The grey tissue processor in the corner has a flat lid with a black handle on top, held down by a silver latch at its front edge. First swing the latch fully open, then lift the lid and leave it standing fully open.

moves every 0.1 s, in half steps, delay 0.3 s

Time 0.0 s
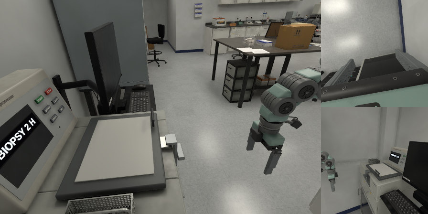C531 R590636370500600500508500400110e644569372

hold
R500496500
R500488500e500488500
R500476500e500476500
R498464500e500466498
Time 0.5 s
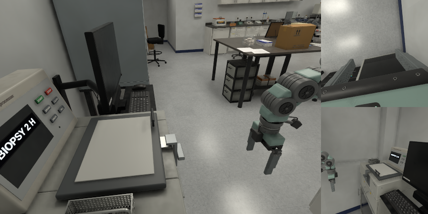C531 R590636370500600500508500400110e644569372

R500454500e498456498
R500452496e496452500
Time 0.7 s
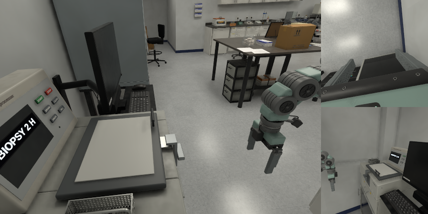C531 R590634370500600500508500400110e644568372

R500456498e498454502
R498456500e498456500
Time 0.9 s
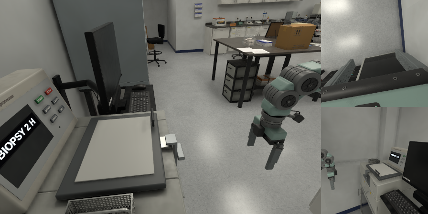C531 R590627371499600500508500400110e644561372

R500458500e500458500
R500454500e500454500
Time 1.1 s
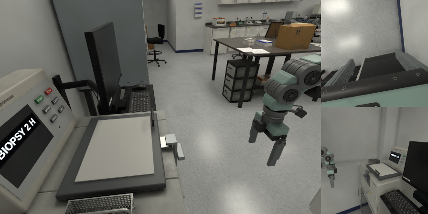C531 R590624370500600500508500400110e644559372

R500458500e500456500
R500458500e500458500
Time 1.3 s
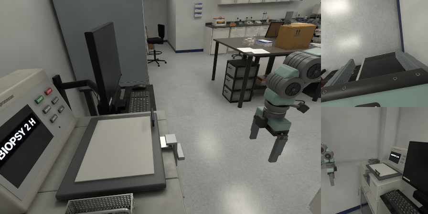C531 R590618370500600500508500400110e644552372

R500462500e500460500
R500458500e500458500
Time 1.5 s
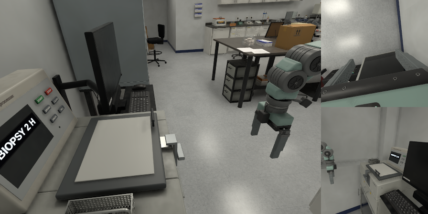C531 R590614370500600500508500400110e644549372

R500456500e500456500
R500454500e500454500
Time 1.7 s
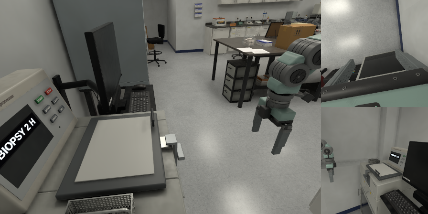C531 R590610370500600500508500400110e644545372

R500458500e500456500
R498456500e500456500
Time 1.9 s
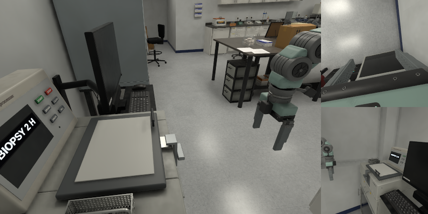C531 R590605370500600500508500400110e644540372

R500458500e498456500
R500468500e502462502
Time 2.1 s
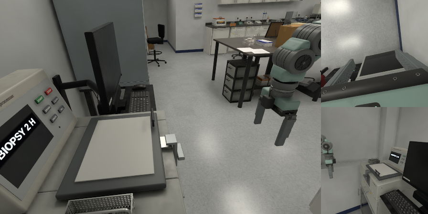C531 R590599370500600500508500400110e644533372

R500482500e500478502
R500492502
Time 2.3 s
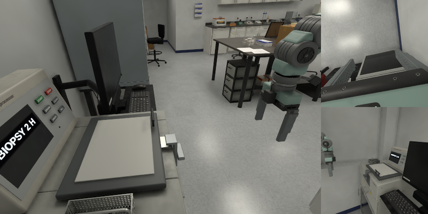C531 R590596370500600500508500400110e644531372

hold
hold
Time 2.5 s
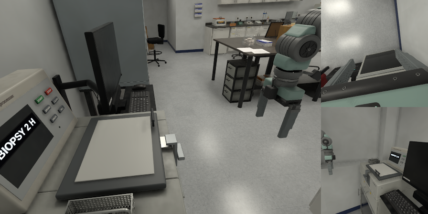C531 R590593370500600500508500400110e644526372

hold
hold
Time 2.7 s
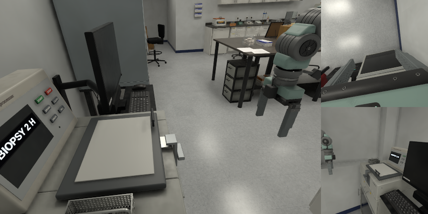C531 R590592371500600500508500400110e644526372

B503497502
B509492506
B516486510
B521481514
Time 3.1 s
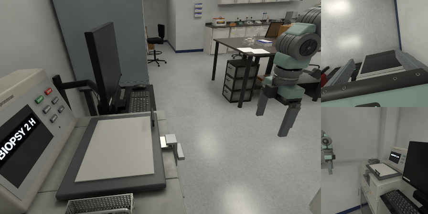C531 R590592371500600500508500400110e644526372

B526477518
B532472521
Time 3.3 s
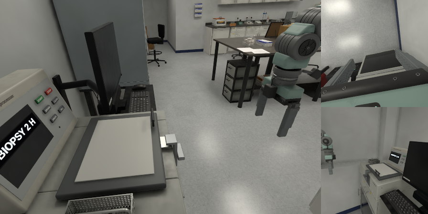C531 R589592371500600500509500400110e643526373

B537468523
B540465526
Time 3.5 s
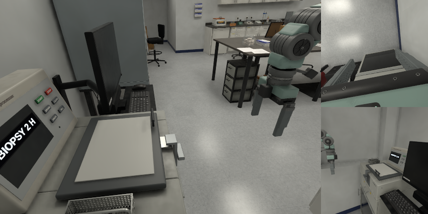C531 R585592372500600500511500401110e639526375

B544462529
B547459531
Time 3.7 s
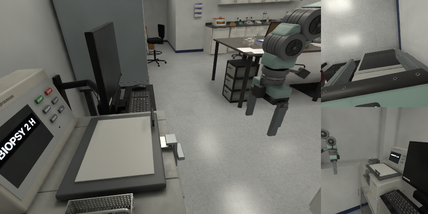C531 R580592372500600500514500401110e634526377

B550457532
B551456534
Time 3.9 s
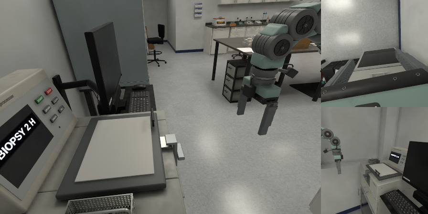C531 R573592374500600500518500402110e626526381

B552455534
B553455534
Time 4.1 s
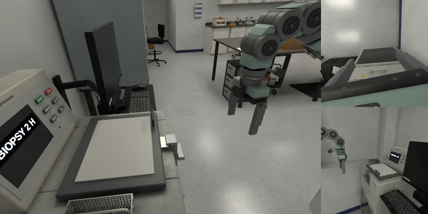C531 R565592374500600500523500403110e618526384

B553455534
B551456534
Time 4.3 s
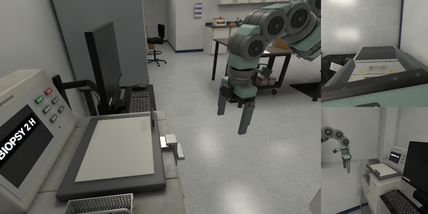C531 R556592375500600500528500404110e608526387

B549458532
B547460530
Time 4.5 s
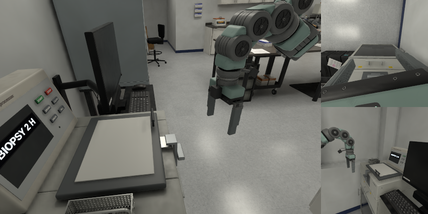C531 R544592375500600500534500406110e593526391

B544463529
B539466526
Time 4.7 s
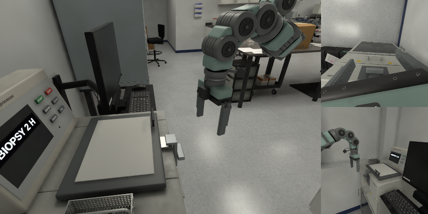C531 R537592374500600500538500407110e588526392

B535469523
B530473520
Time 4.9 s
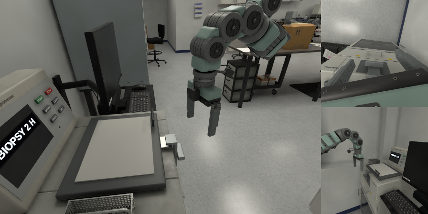C531 R527592373500600500543500410110e575526394

B525477517
B520482513
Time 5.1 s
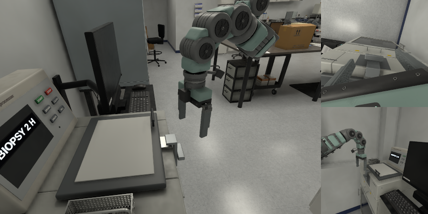C531 R522592372500600500546500411110e571526394

B515488510
B508493506
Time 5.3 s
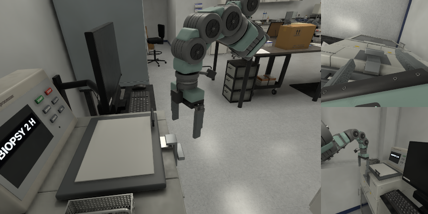C531 R516592371500600500549500413110e563526395

hold
hold
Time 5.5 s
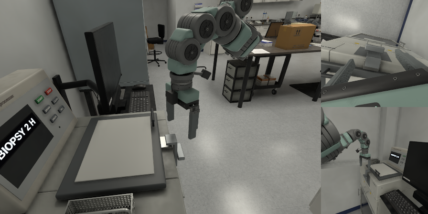C531 R513592370500600500551500414110e561526395

hold
hold
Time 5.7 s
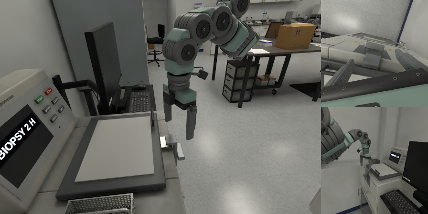C531 R511592370500600500552500414110e559526395

R506510500500516504490
R510520501498530508500
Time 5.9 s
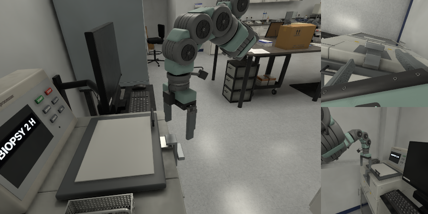C531 R512592370500600500551500414110e559526395

R514530503497536510500
R510536503497536512500
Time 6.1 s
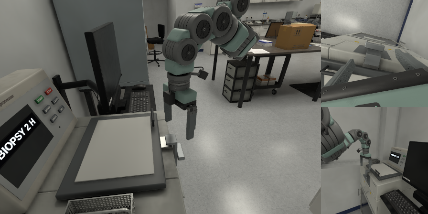C531 R512592370500600500551500414110e559526395

R508548500497536514500
R504562500495534512500
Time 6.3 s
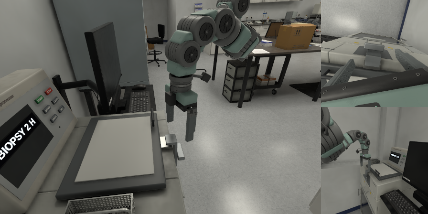C531 R513594370497600499542500409110e562527395

R498582500495526510500e517576521
R496594502498516506462e501574522
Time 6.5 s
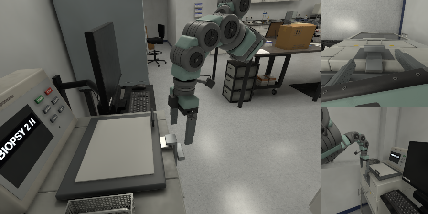C531 R514598370493600499529501404103e567530396

R492582500498508504500e493554520
R492562498
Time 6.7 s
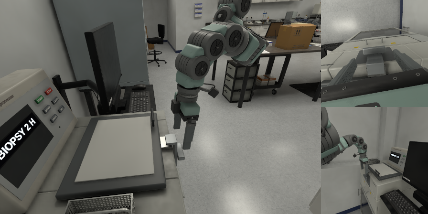C531 R514604370489599499516501401100e570534397

R494532500
R500500500500500500500
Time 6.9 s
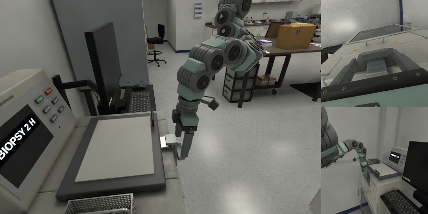C531 R514615370487599500509501400091e570543399

hold
hold
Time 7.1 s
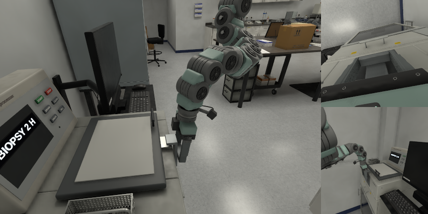C531 R513620370487599499508501400080e569546400

R500500500500500500510
hold
R500502500500500502500
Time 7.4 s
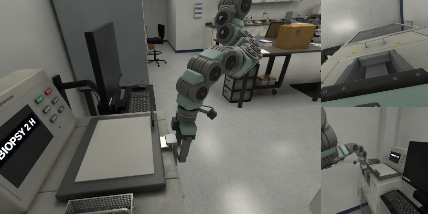C531 R513620370487599499508501400080e569546400

R504504500499500516500
R510508501496500530490
R516510501496500534500
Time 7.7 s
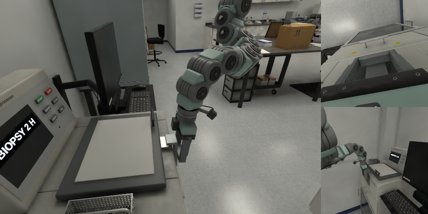C531 R513620370487599499508501400082e569546400

R512510503498500536500
R512510501498500538500
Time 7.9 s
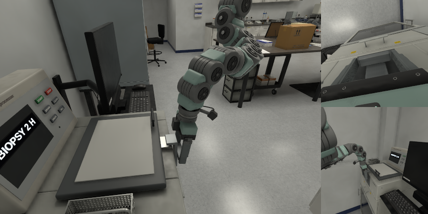C531 R513620370482598499508500400090e572547401

R514512503498500538500
R512512503498500538500
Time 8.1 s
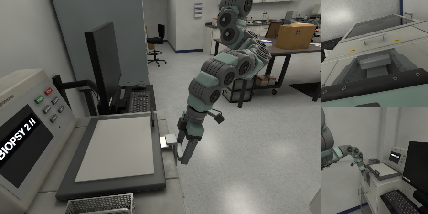C531 R515622370471596497508500400088e582550403

R512514501498500536500
R512516501498498534500
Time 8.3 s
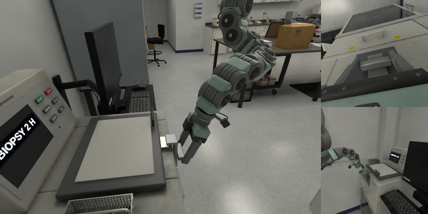C531 R516623370459591497508500400080e590553407

R512516501498498534500
R510514501498500536500
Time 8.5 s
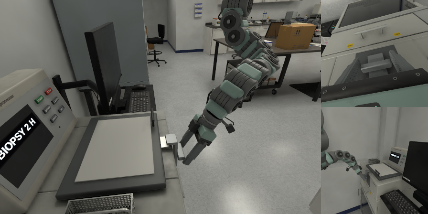C531 R517624370447584496507500400080e597558411

R506514498498500536500
R504514500498498536500
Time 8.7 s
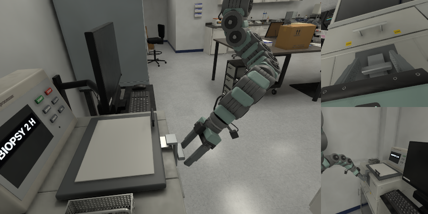C531 R518626371434575495508500400080e603566417

R504514500498498534500
R504516502496500534500
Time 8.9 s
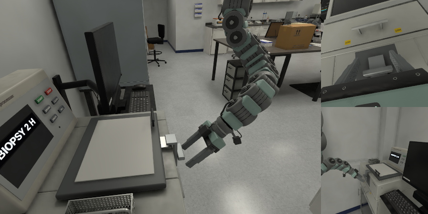C531 R519627371425565495507500400080e605572421

R500514500496500532500
R500510500497498520500
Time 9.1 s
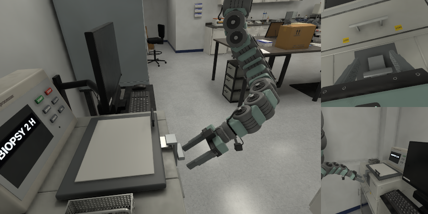C531 R519628370418558494508501400080e605574423

hold
hold
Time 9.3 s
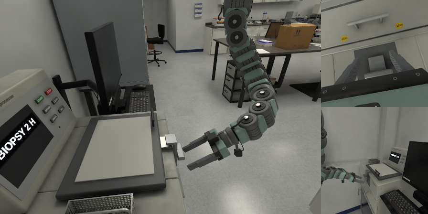C531 R520630371412546494508500400080e603579425

hold
R500494500503500484520
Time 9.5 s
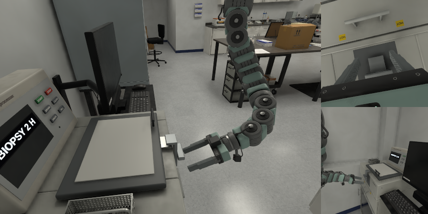C531 R519631371408538492508500400080e602582426

R500488500504500470500
R496484500502502466500
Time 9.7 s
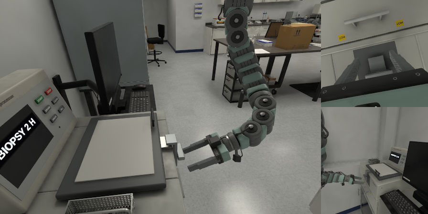C531 R520631371408538492508500400080e602582426

R496488500502500466500
R494488500504500466500e504446468
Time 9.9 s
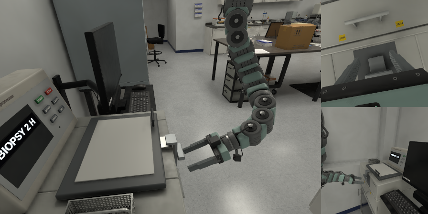C531 R520631370410542492509500400080e603581426

R494486502504500466500e494442460
R492486498502500466500
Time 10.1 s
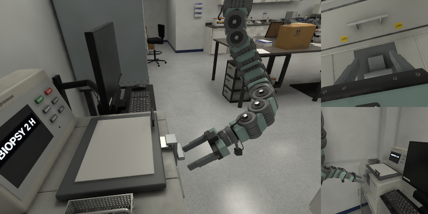C531 R519629370416554493508500400086e604576424

R490488499502500466500
R488488497504500466500
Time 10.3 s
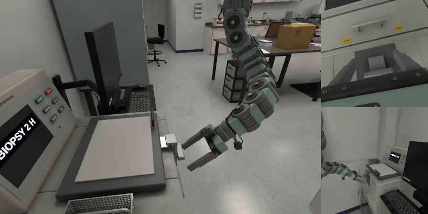C531 R519628371424564494508500400100e605571421

R490490497504500466500
R492494498504502464500
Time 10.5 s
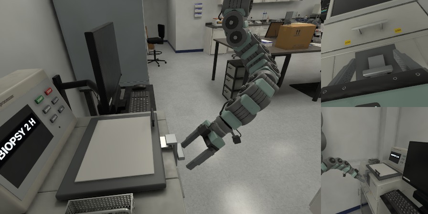C531 R518626371435576495508500400100e602562415

R490496499504502464500
R488496499504500464500
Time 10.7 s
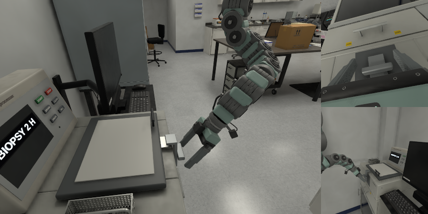C531 R517625371442581495508500400100e599559413

R490496499502500464500
R488496499502500464500
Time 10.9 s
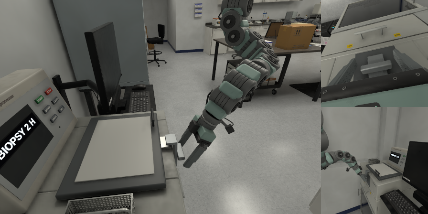C531 R516624370456590497508500400100e590553407

R492502502504500466500
R494500504503500478500
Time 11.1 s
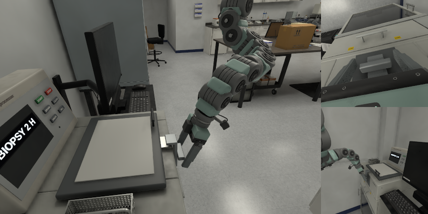C531 R515624370464593497508500400100e586552405

hold
hold
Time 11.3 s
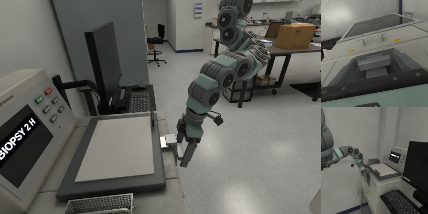C531 R513623370479598498508499400100e572548402

R502502500500500498462
R500502500
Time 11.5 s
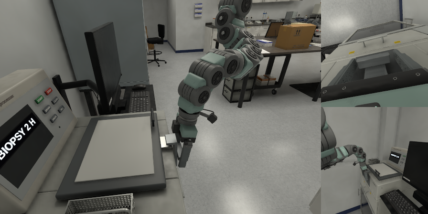C531 R512623370484599498508500400100e570548401

hold
hold
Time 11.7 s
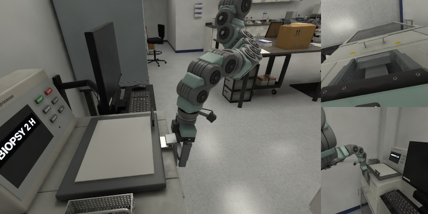C531 R513623370485599498508500400100e569548401

hold
hold
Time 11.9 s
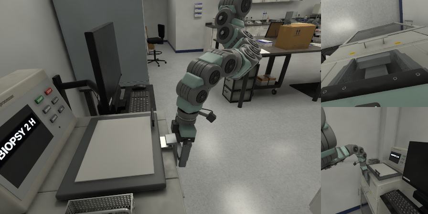C531 R513623370486599498508499400100e569548401

hold
hold
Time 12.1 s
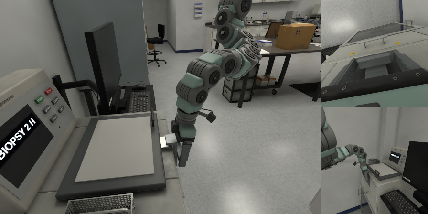C531 R513623370486599498508499400088e569548401

hold
hold
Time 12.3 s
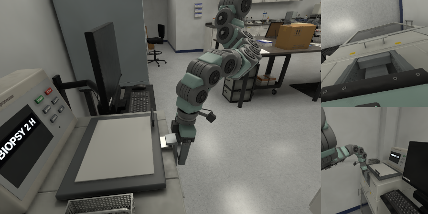C531 R513623370486599498508500400080e569548401

R504504500499500514500
R508506500498500528500
R510510501498500536500
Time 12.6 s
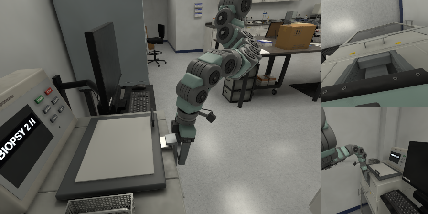C531 R513623370486599498508500400080e569548401

R512512501500500534500
R512512501500500532500
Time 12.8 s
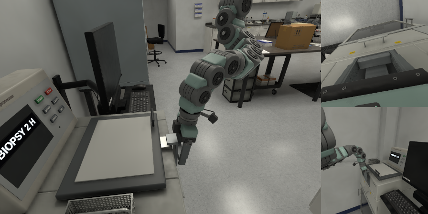C531 R513623370479598498508499400080e572548402

R512514503500500532500
R510514503500500530500
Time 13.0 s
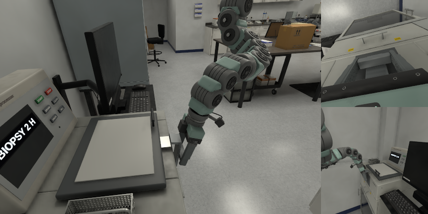C531 R514624370462593496508499400080e586553406

R510516503500500528500
R508516502500500528500
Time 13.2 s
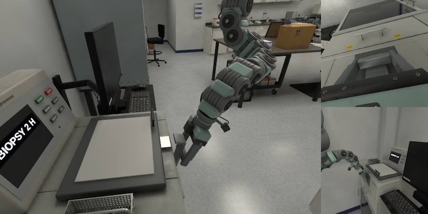C531 R515625370453588495508499400080e590555408

R508518500500500530500
R508518500498500530500
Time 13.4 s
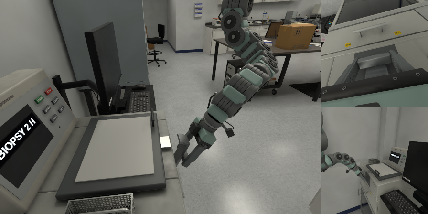C531 R515626370442581495508499400080e597560412

R506518500498500528500
R506518500498500528500
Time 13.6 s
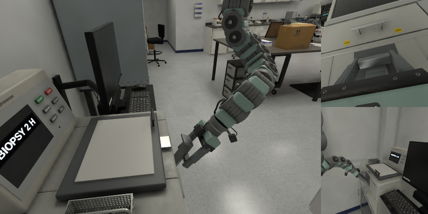C531 R516627370429571494508500400080e602568418

R504518500498500528500
R504520500498498528500
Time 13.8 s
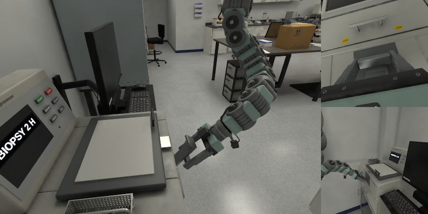C531 R516628370423563494508500400080e603571420

R502518500499498524500
R500512500499498514500
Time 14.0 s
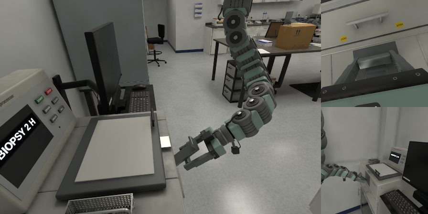C531 R517630370415553494507500400080e603576423

hold
hold
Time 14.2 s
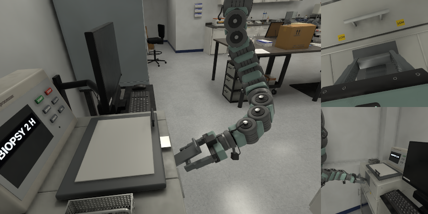C531 R517631370409542492508500400080e601581425

hold
R500500500500500500500
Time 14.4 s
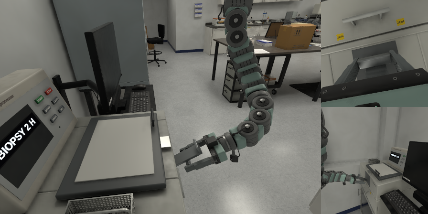C531 R517631370408539492508500400080e601582425

hold
hold
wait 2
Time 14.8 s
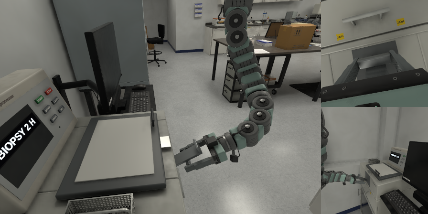C531 R517631370408539492508500400080e601582425

hold
hold
hold
R500500500500500500518
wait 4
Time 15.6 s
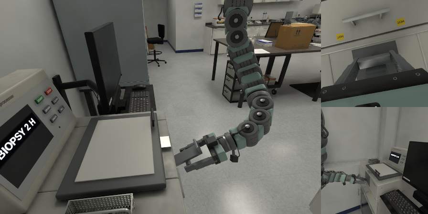C531 R517631370408539492508500400080e600582425

hold
hold
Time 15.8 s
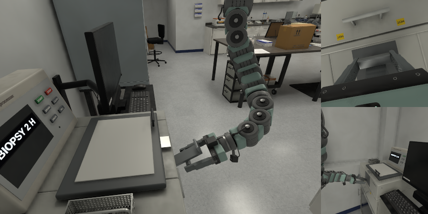C531 R517631370408539492508500400085e600582425

hold
R500492500
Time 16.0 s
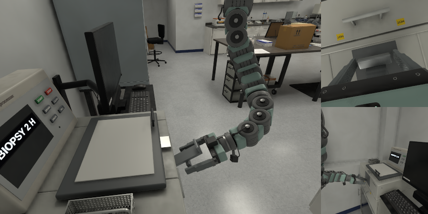C531 R517631370408539492508500400098e600582425

R502456500
R502422500498500500460
R500404504494502502460
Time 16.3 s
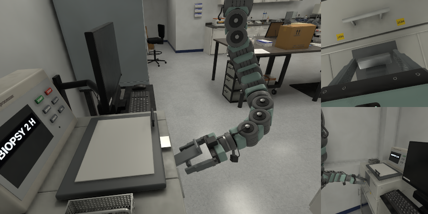C531 R517631370408539492508500400098e601582425

R493406510488506503460
R491426517474512502500
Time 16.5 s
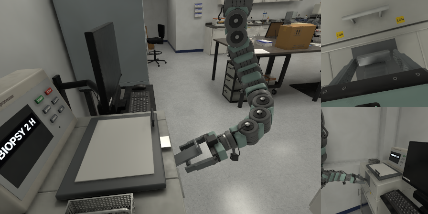C531 R517627370408539492508500400098e602581426

R484444525460516504500
R484460527454516503460
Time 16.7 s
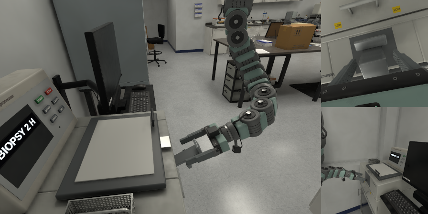C531 R517617371409540492508498400098e605578427

R484468527454516503460e506500526
R484474529456516501460
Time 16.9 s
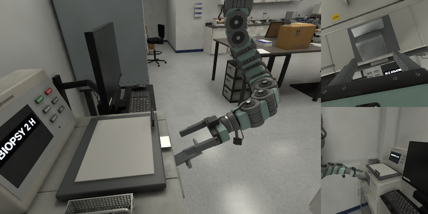C531 R516609373408539492504489401093e607576429

R482476529456516501460
R480478529454516501467
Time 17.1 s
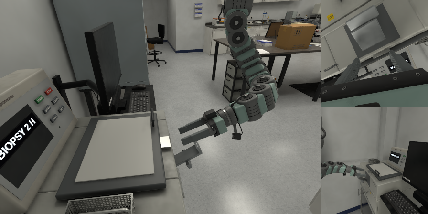C531 R514604376408537491498472404075e607575432

R480480529454516501500
R480482529456516501500
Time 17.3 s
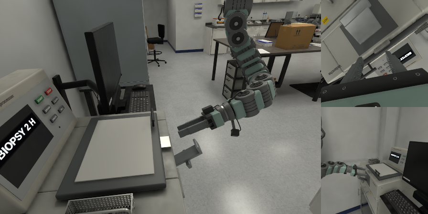C531 R513602379407536490493457410057e608575434

R480486527456516501500
R478486529456516501500
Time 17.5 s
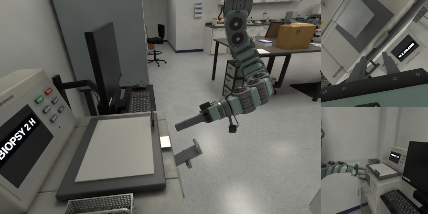C531 R510599382407534490488442419039e608575437

R476484529456516501500
R472486528454516501500
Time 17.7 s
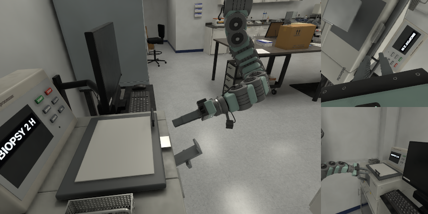C531 R508597386406532490482427434024e606576441

R470488528454516501500
R466492530456516501500
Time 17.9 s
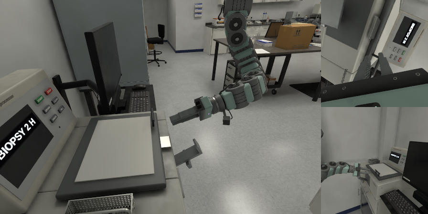C531 R505595389405531490479417448024e605577443

R460496528458514500500e484504507
R445504521466512500500e472506496
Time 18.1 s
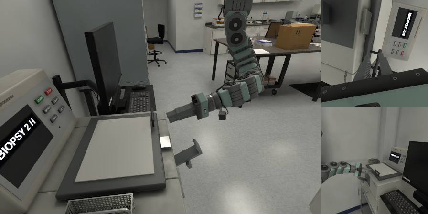C531 R502594392405529490476409465024e603577445

R433510512476508501500e459510490
R436512504488504501500
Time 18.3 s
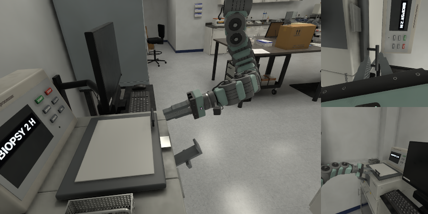C531 R499593394404527491475406478024e602578445

R454512501496500500476
R476506499
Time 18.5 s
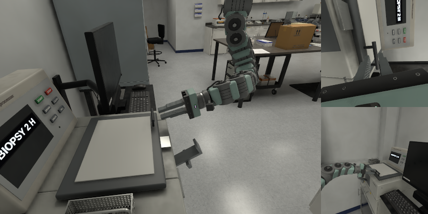C531 R494593396404526492474404492024e600578445

hold
hold
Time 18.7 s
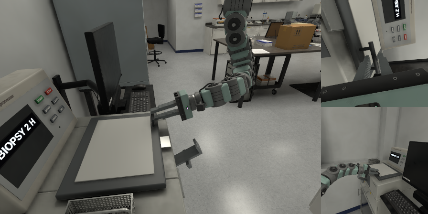C531 R487595397404525493475403498024e595580444

hold
R500500500500500500500
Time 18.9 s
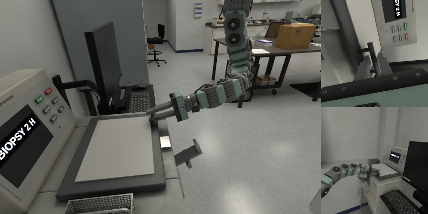C531 R483596397404526492474403498016e592580443

hold
hold
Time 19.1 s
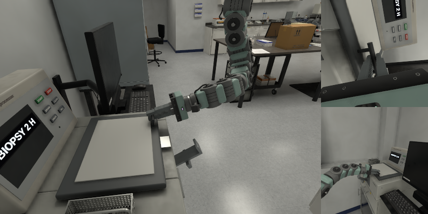C531 R483596397404526492474403498012e592580443

R496478498500500494500
R492456498501500488500
R484426497501500484500
R474412498501502482500
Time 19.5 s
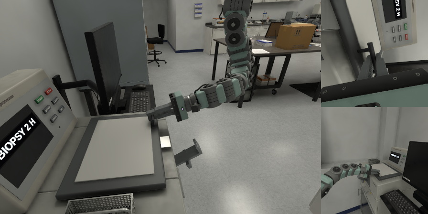C531 R483596397404526492474403498012e592580443

R464402498503504482500
R454400497501502480500
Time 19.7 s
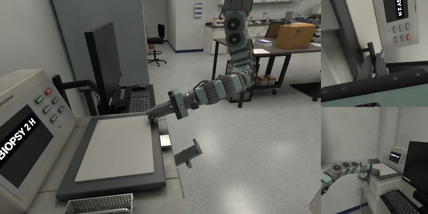C531 R483593397405532492468405497012e594577440

R446402495501502480500
R436402494501500480500
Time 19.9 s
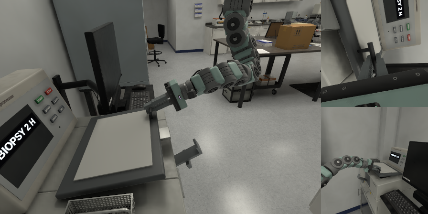C531 R481585397409540492460408497012e593570433

R428410494501500478500
R418412493501500478500
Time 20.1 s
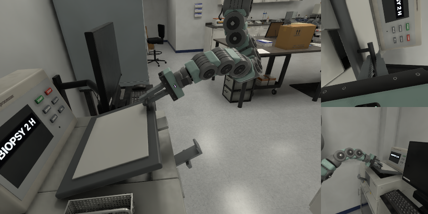C531 R478576396413549493451413496012e587563425

R410420493501500478500e378394429
R406430492501500478500e390378435
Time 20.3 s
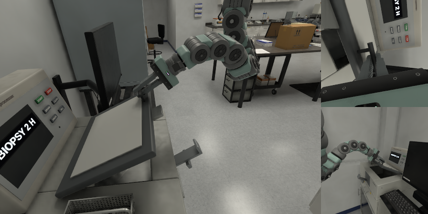C531 R472565396420559494441419495012e570551413

R402440490501500478500
R397444488499500480500
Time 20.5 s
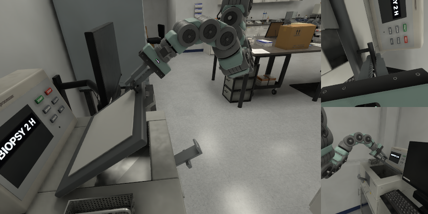C531 R465557395426567494433426495012e557540405

R395454488499498480500
R397464488499498480500
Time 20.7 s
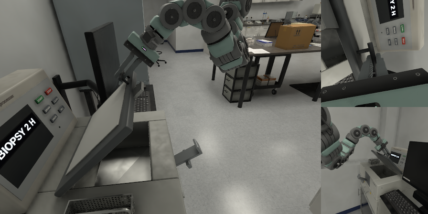C531 R457551395433574495426433494011e545527400

R405476488499498480500e368420558
R409484489499498482500
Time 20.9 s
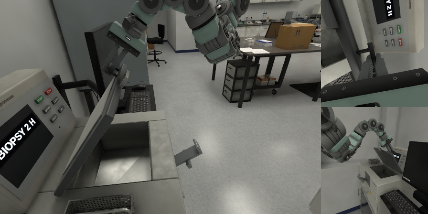C531 R450546394439579496421439494011e537522400

R417492489499498482500
R424498490497498484500
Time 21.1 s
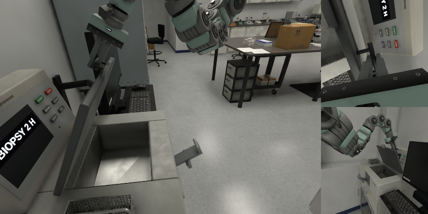C531 R439542393446584497416446493011e521513403

R436502490497498488500
R452504493495498490500
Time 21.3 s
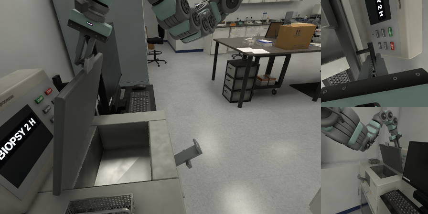C531 R430540393453588498412453493011e507503410

R470506494
hold
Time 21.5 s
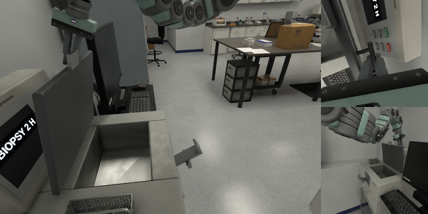C531 R420539392461592499408461493012e490490420

hold
R498498500500500500500
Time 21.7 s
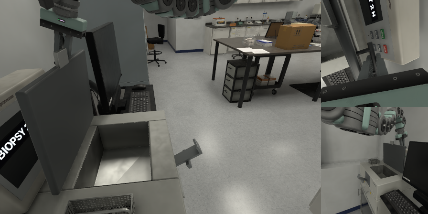C531 R417539392464593500407464492012e487487421

hold
hold
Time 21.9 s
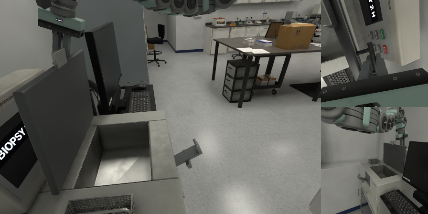C531 R417539392465594499407465492012e486486421

hold
R498498500
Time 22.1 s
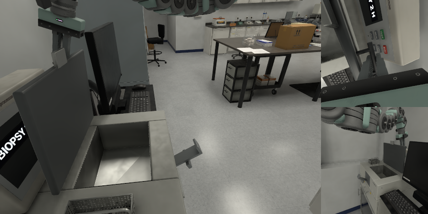C531 R417539392465594499407465492012e486486421

hold
hold
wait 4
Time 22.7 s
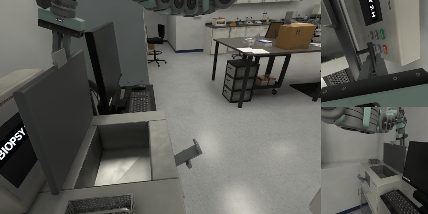C531 R417539392465594499407465492012e486486421

hold
hold
R500500500500500500510
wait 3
R500500500
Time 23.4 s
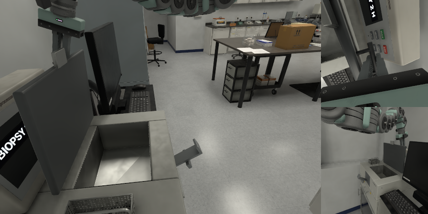C531 R417539392465594499407465492012e486486421

hold
R500490498498500502500
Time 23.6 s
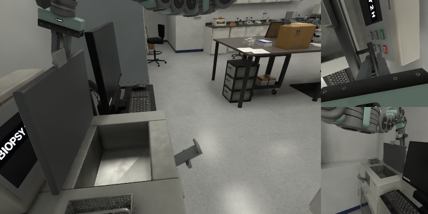C531 R417539392465594499407465492021e486486421

R502472498496498502500e499480516
R510452499e498452526
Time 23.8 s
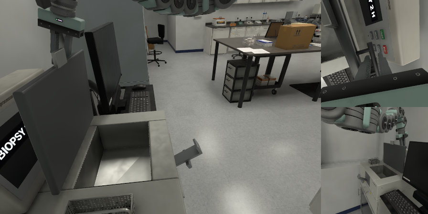C531 R417539392465594499407465492022e486486421

R522434501e506438528
R536432502500500508538e527460524
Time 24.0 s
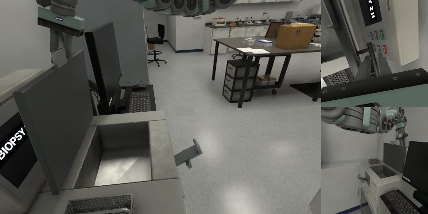C531 R417536391464593497407464492022e486485422

R548446505499500516500e560506508
R552460499497500520500e581538485
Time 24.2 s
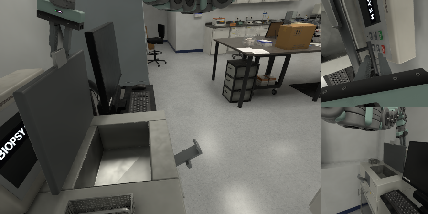C531 R419530391464593497407464492022e487478425

R546474499497500520500e586552461
R536478500499500518500e588554429
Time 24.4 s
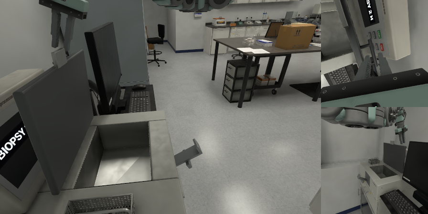C531 R422524392459591497409459492022e489477426

R536488502499500516500e593554413
R542492504501502520500e608550408
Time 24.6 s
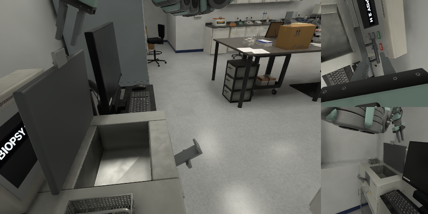C531 R428521392452588496412452493036e498481425

R550494509500504526500e623546411
R542498508503504520500e600534436
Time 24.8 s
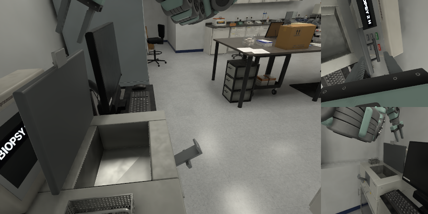C531 R431518391447584494416446493054e507486419

R522504507
R504500502
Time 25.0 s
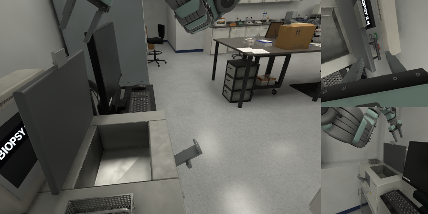C531 R436516392440580493421439494060e517491410

hold
hold
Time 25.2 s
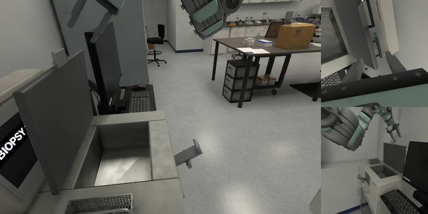C531 R440517393435576493424435494060e529495403

hold
hold
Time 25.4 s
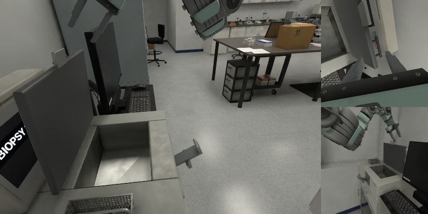C531 R440517393435576494425435494060e530495402

hold
hold
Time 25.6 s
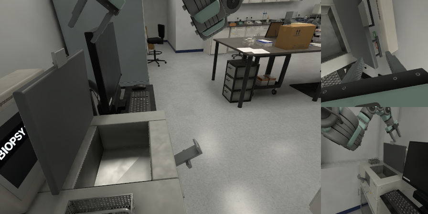C531 R440517393435576495425435494060e530495402

hold
hold
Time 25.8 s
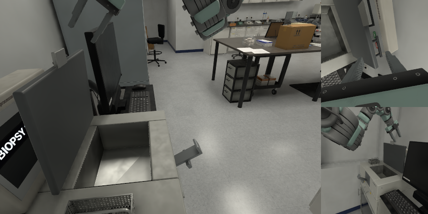C531 R440517393435576495425435494060e530495402

hold
hold
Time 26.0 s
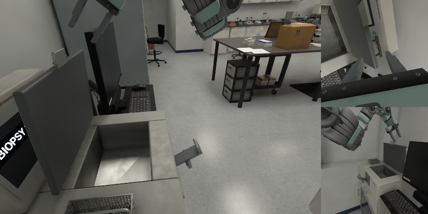C531 R440517393435576495424435494060e530495402

hold
hold
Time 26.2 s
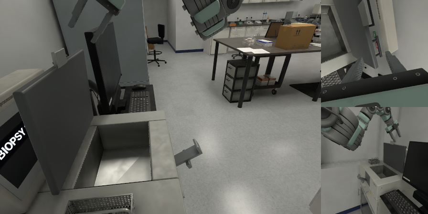C531 R440517393435576495424435494060e530495402

done
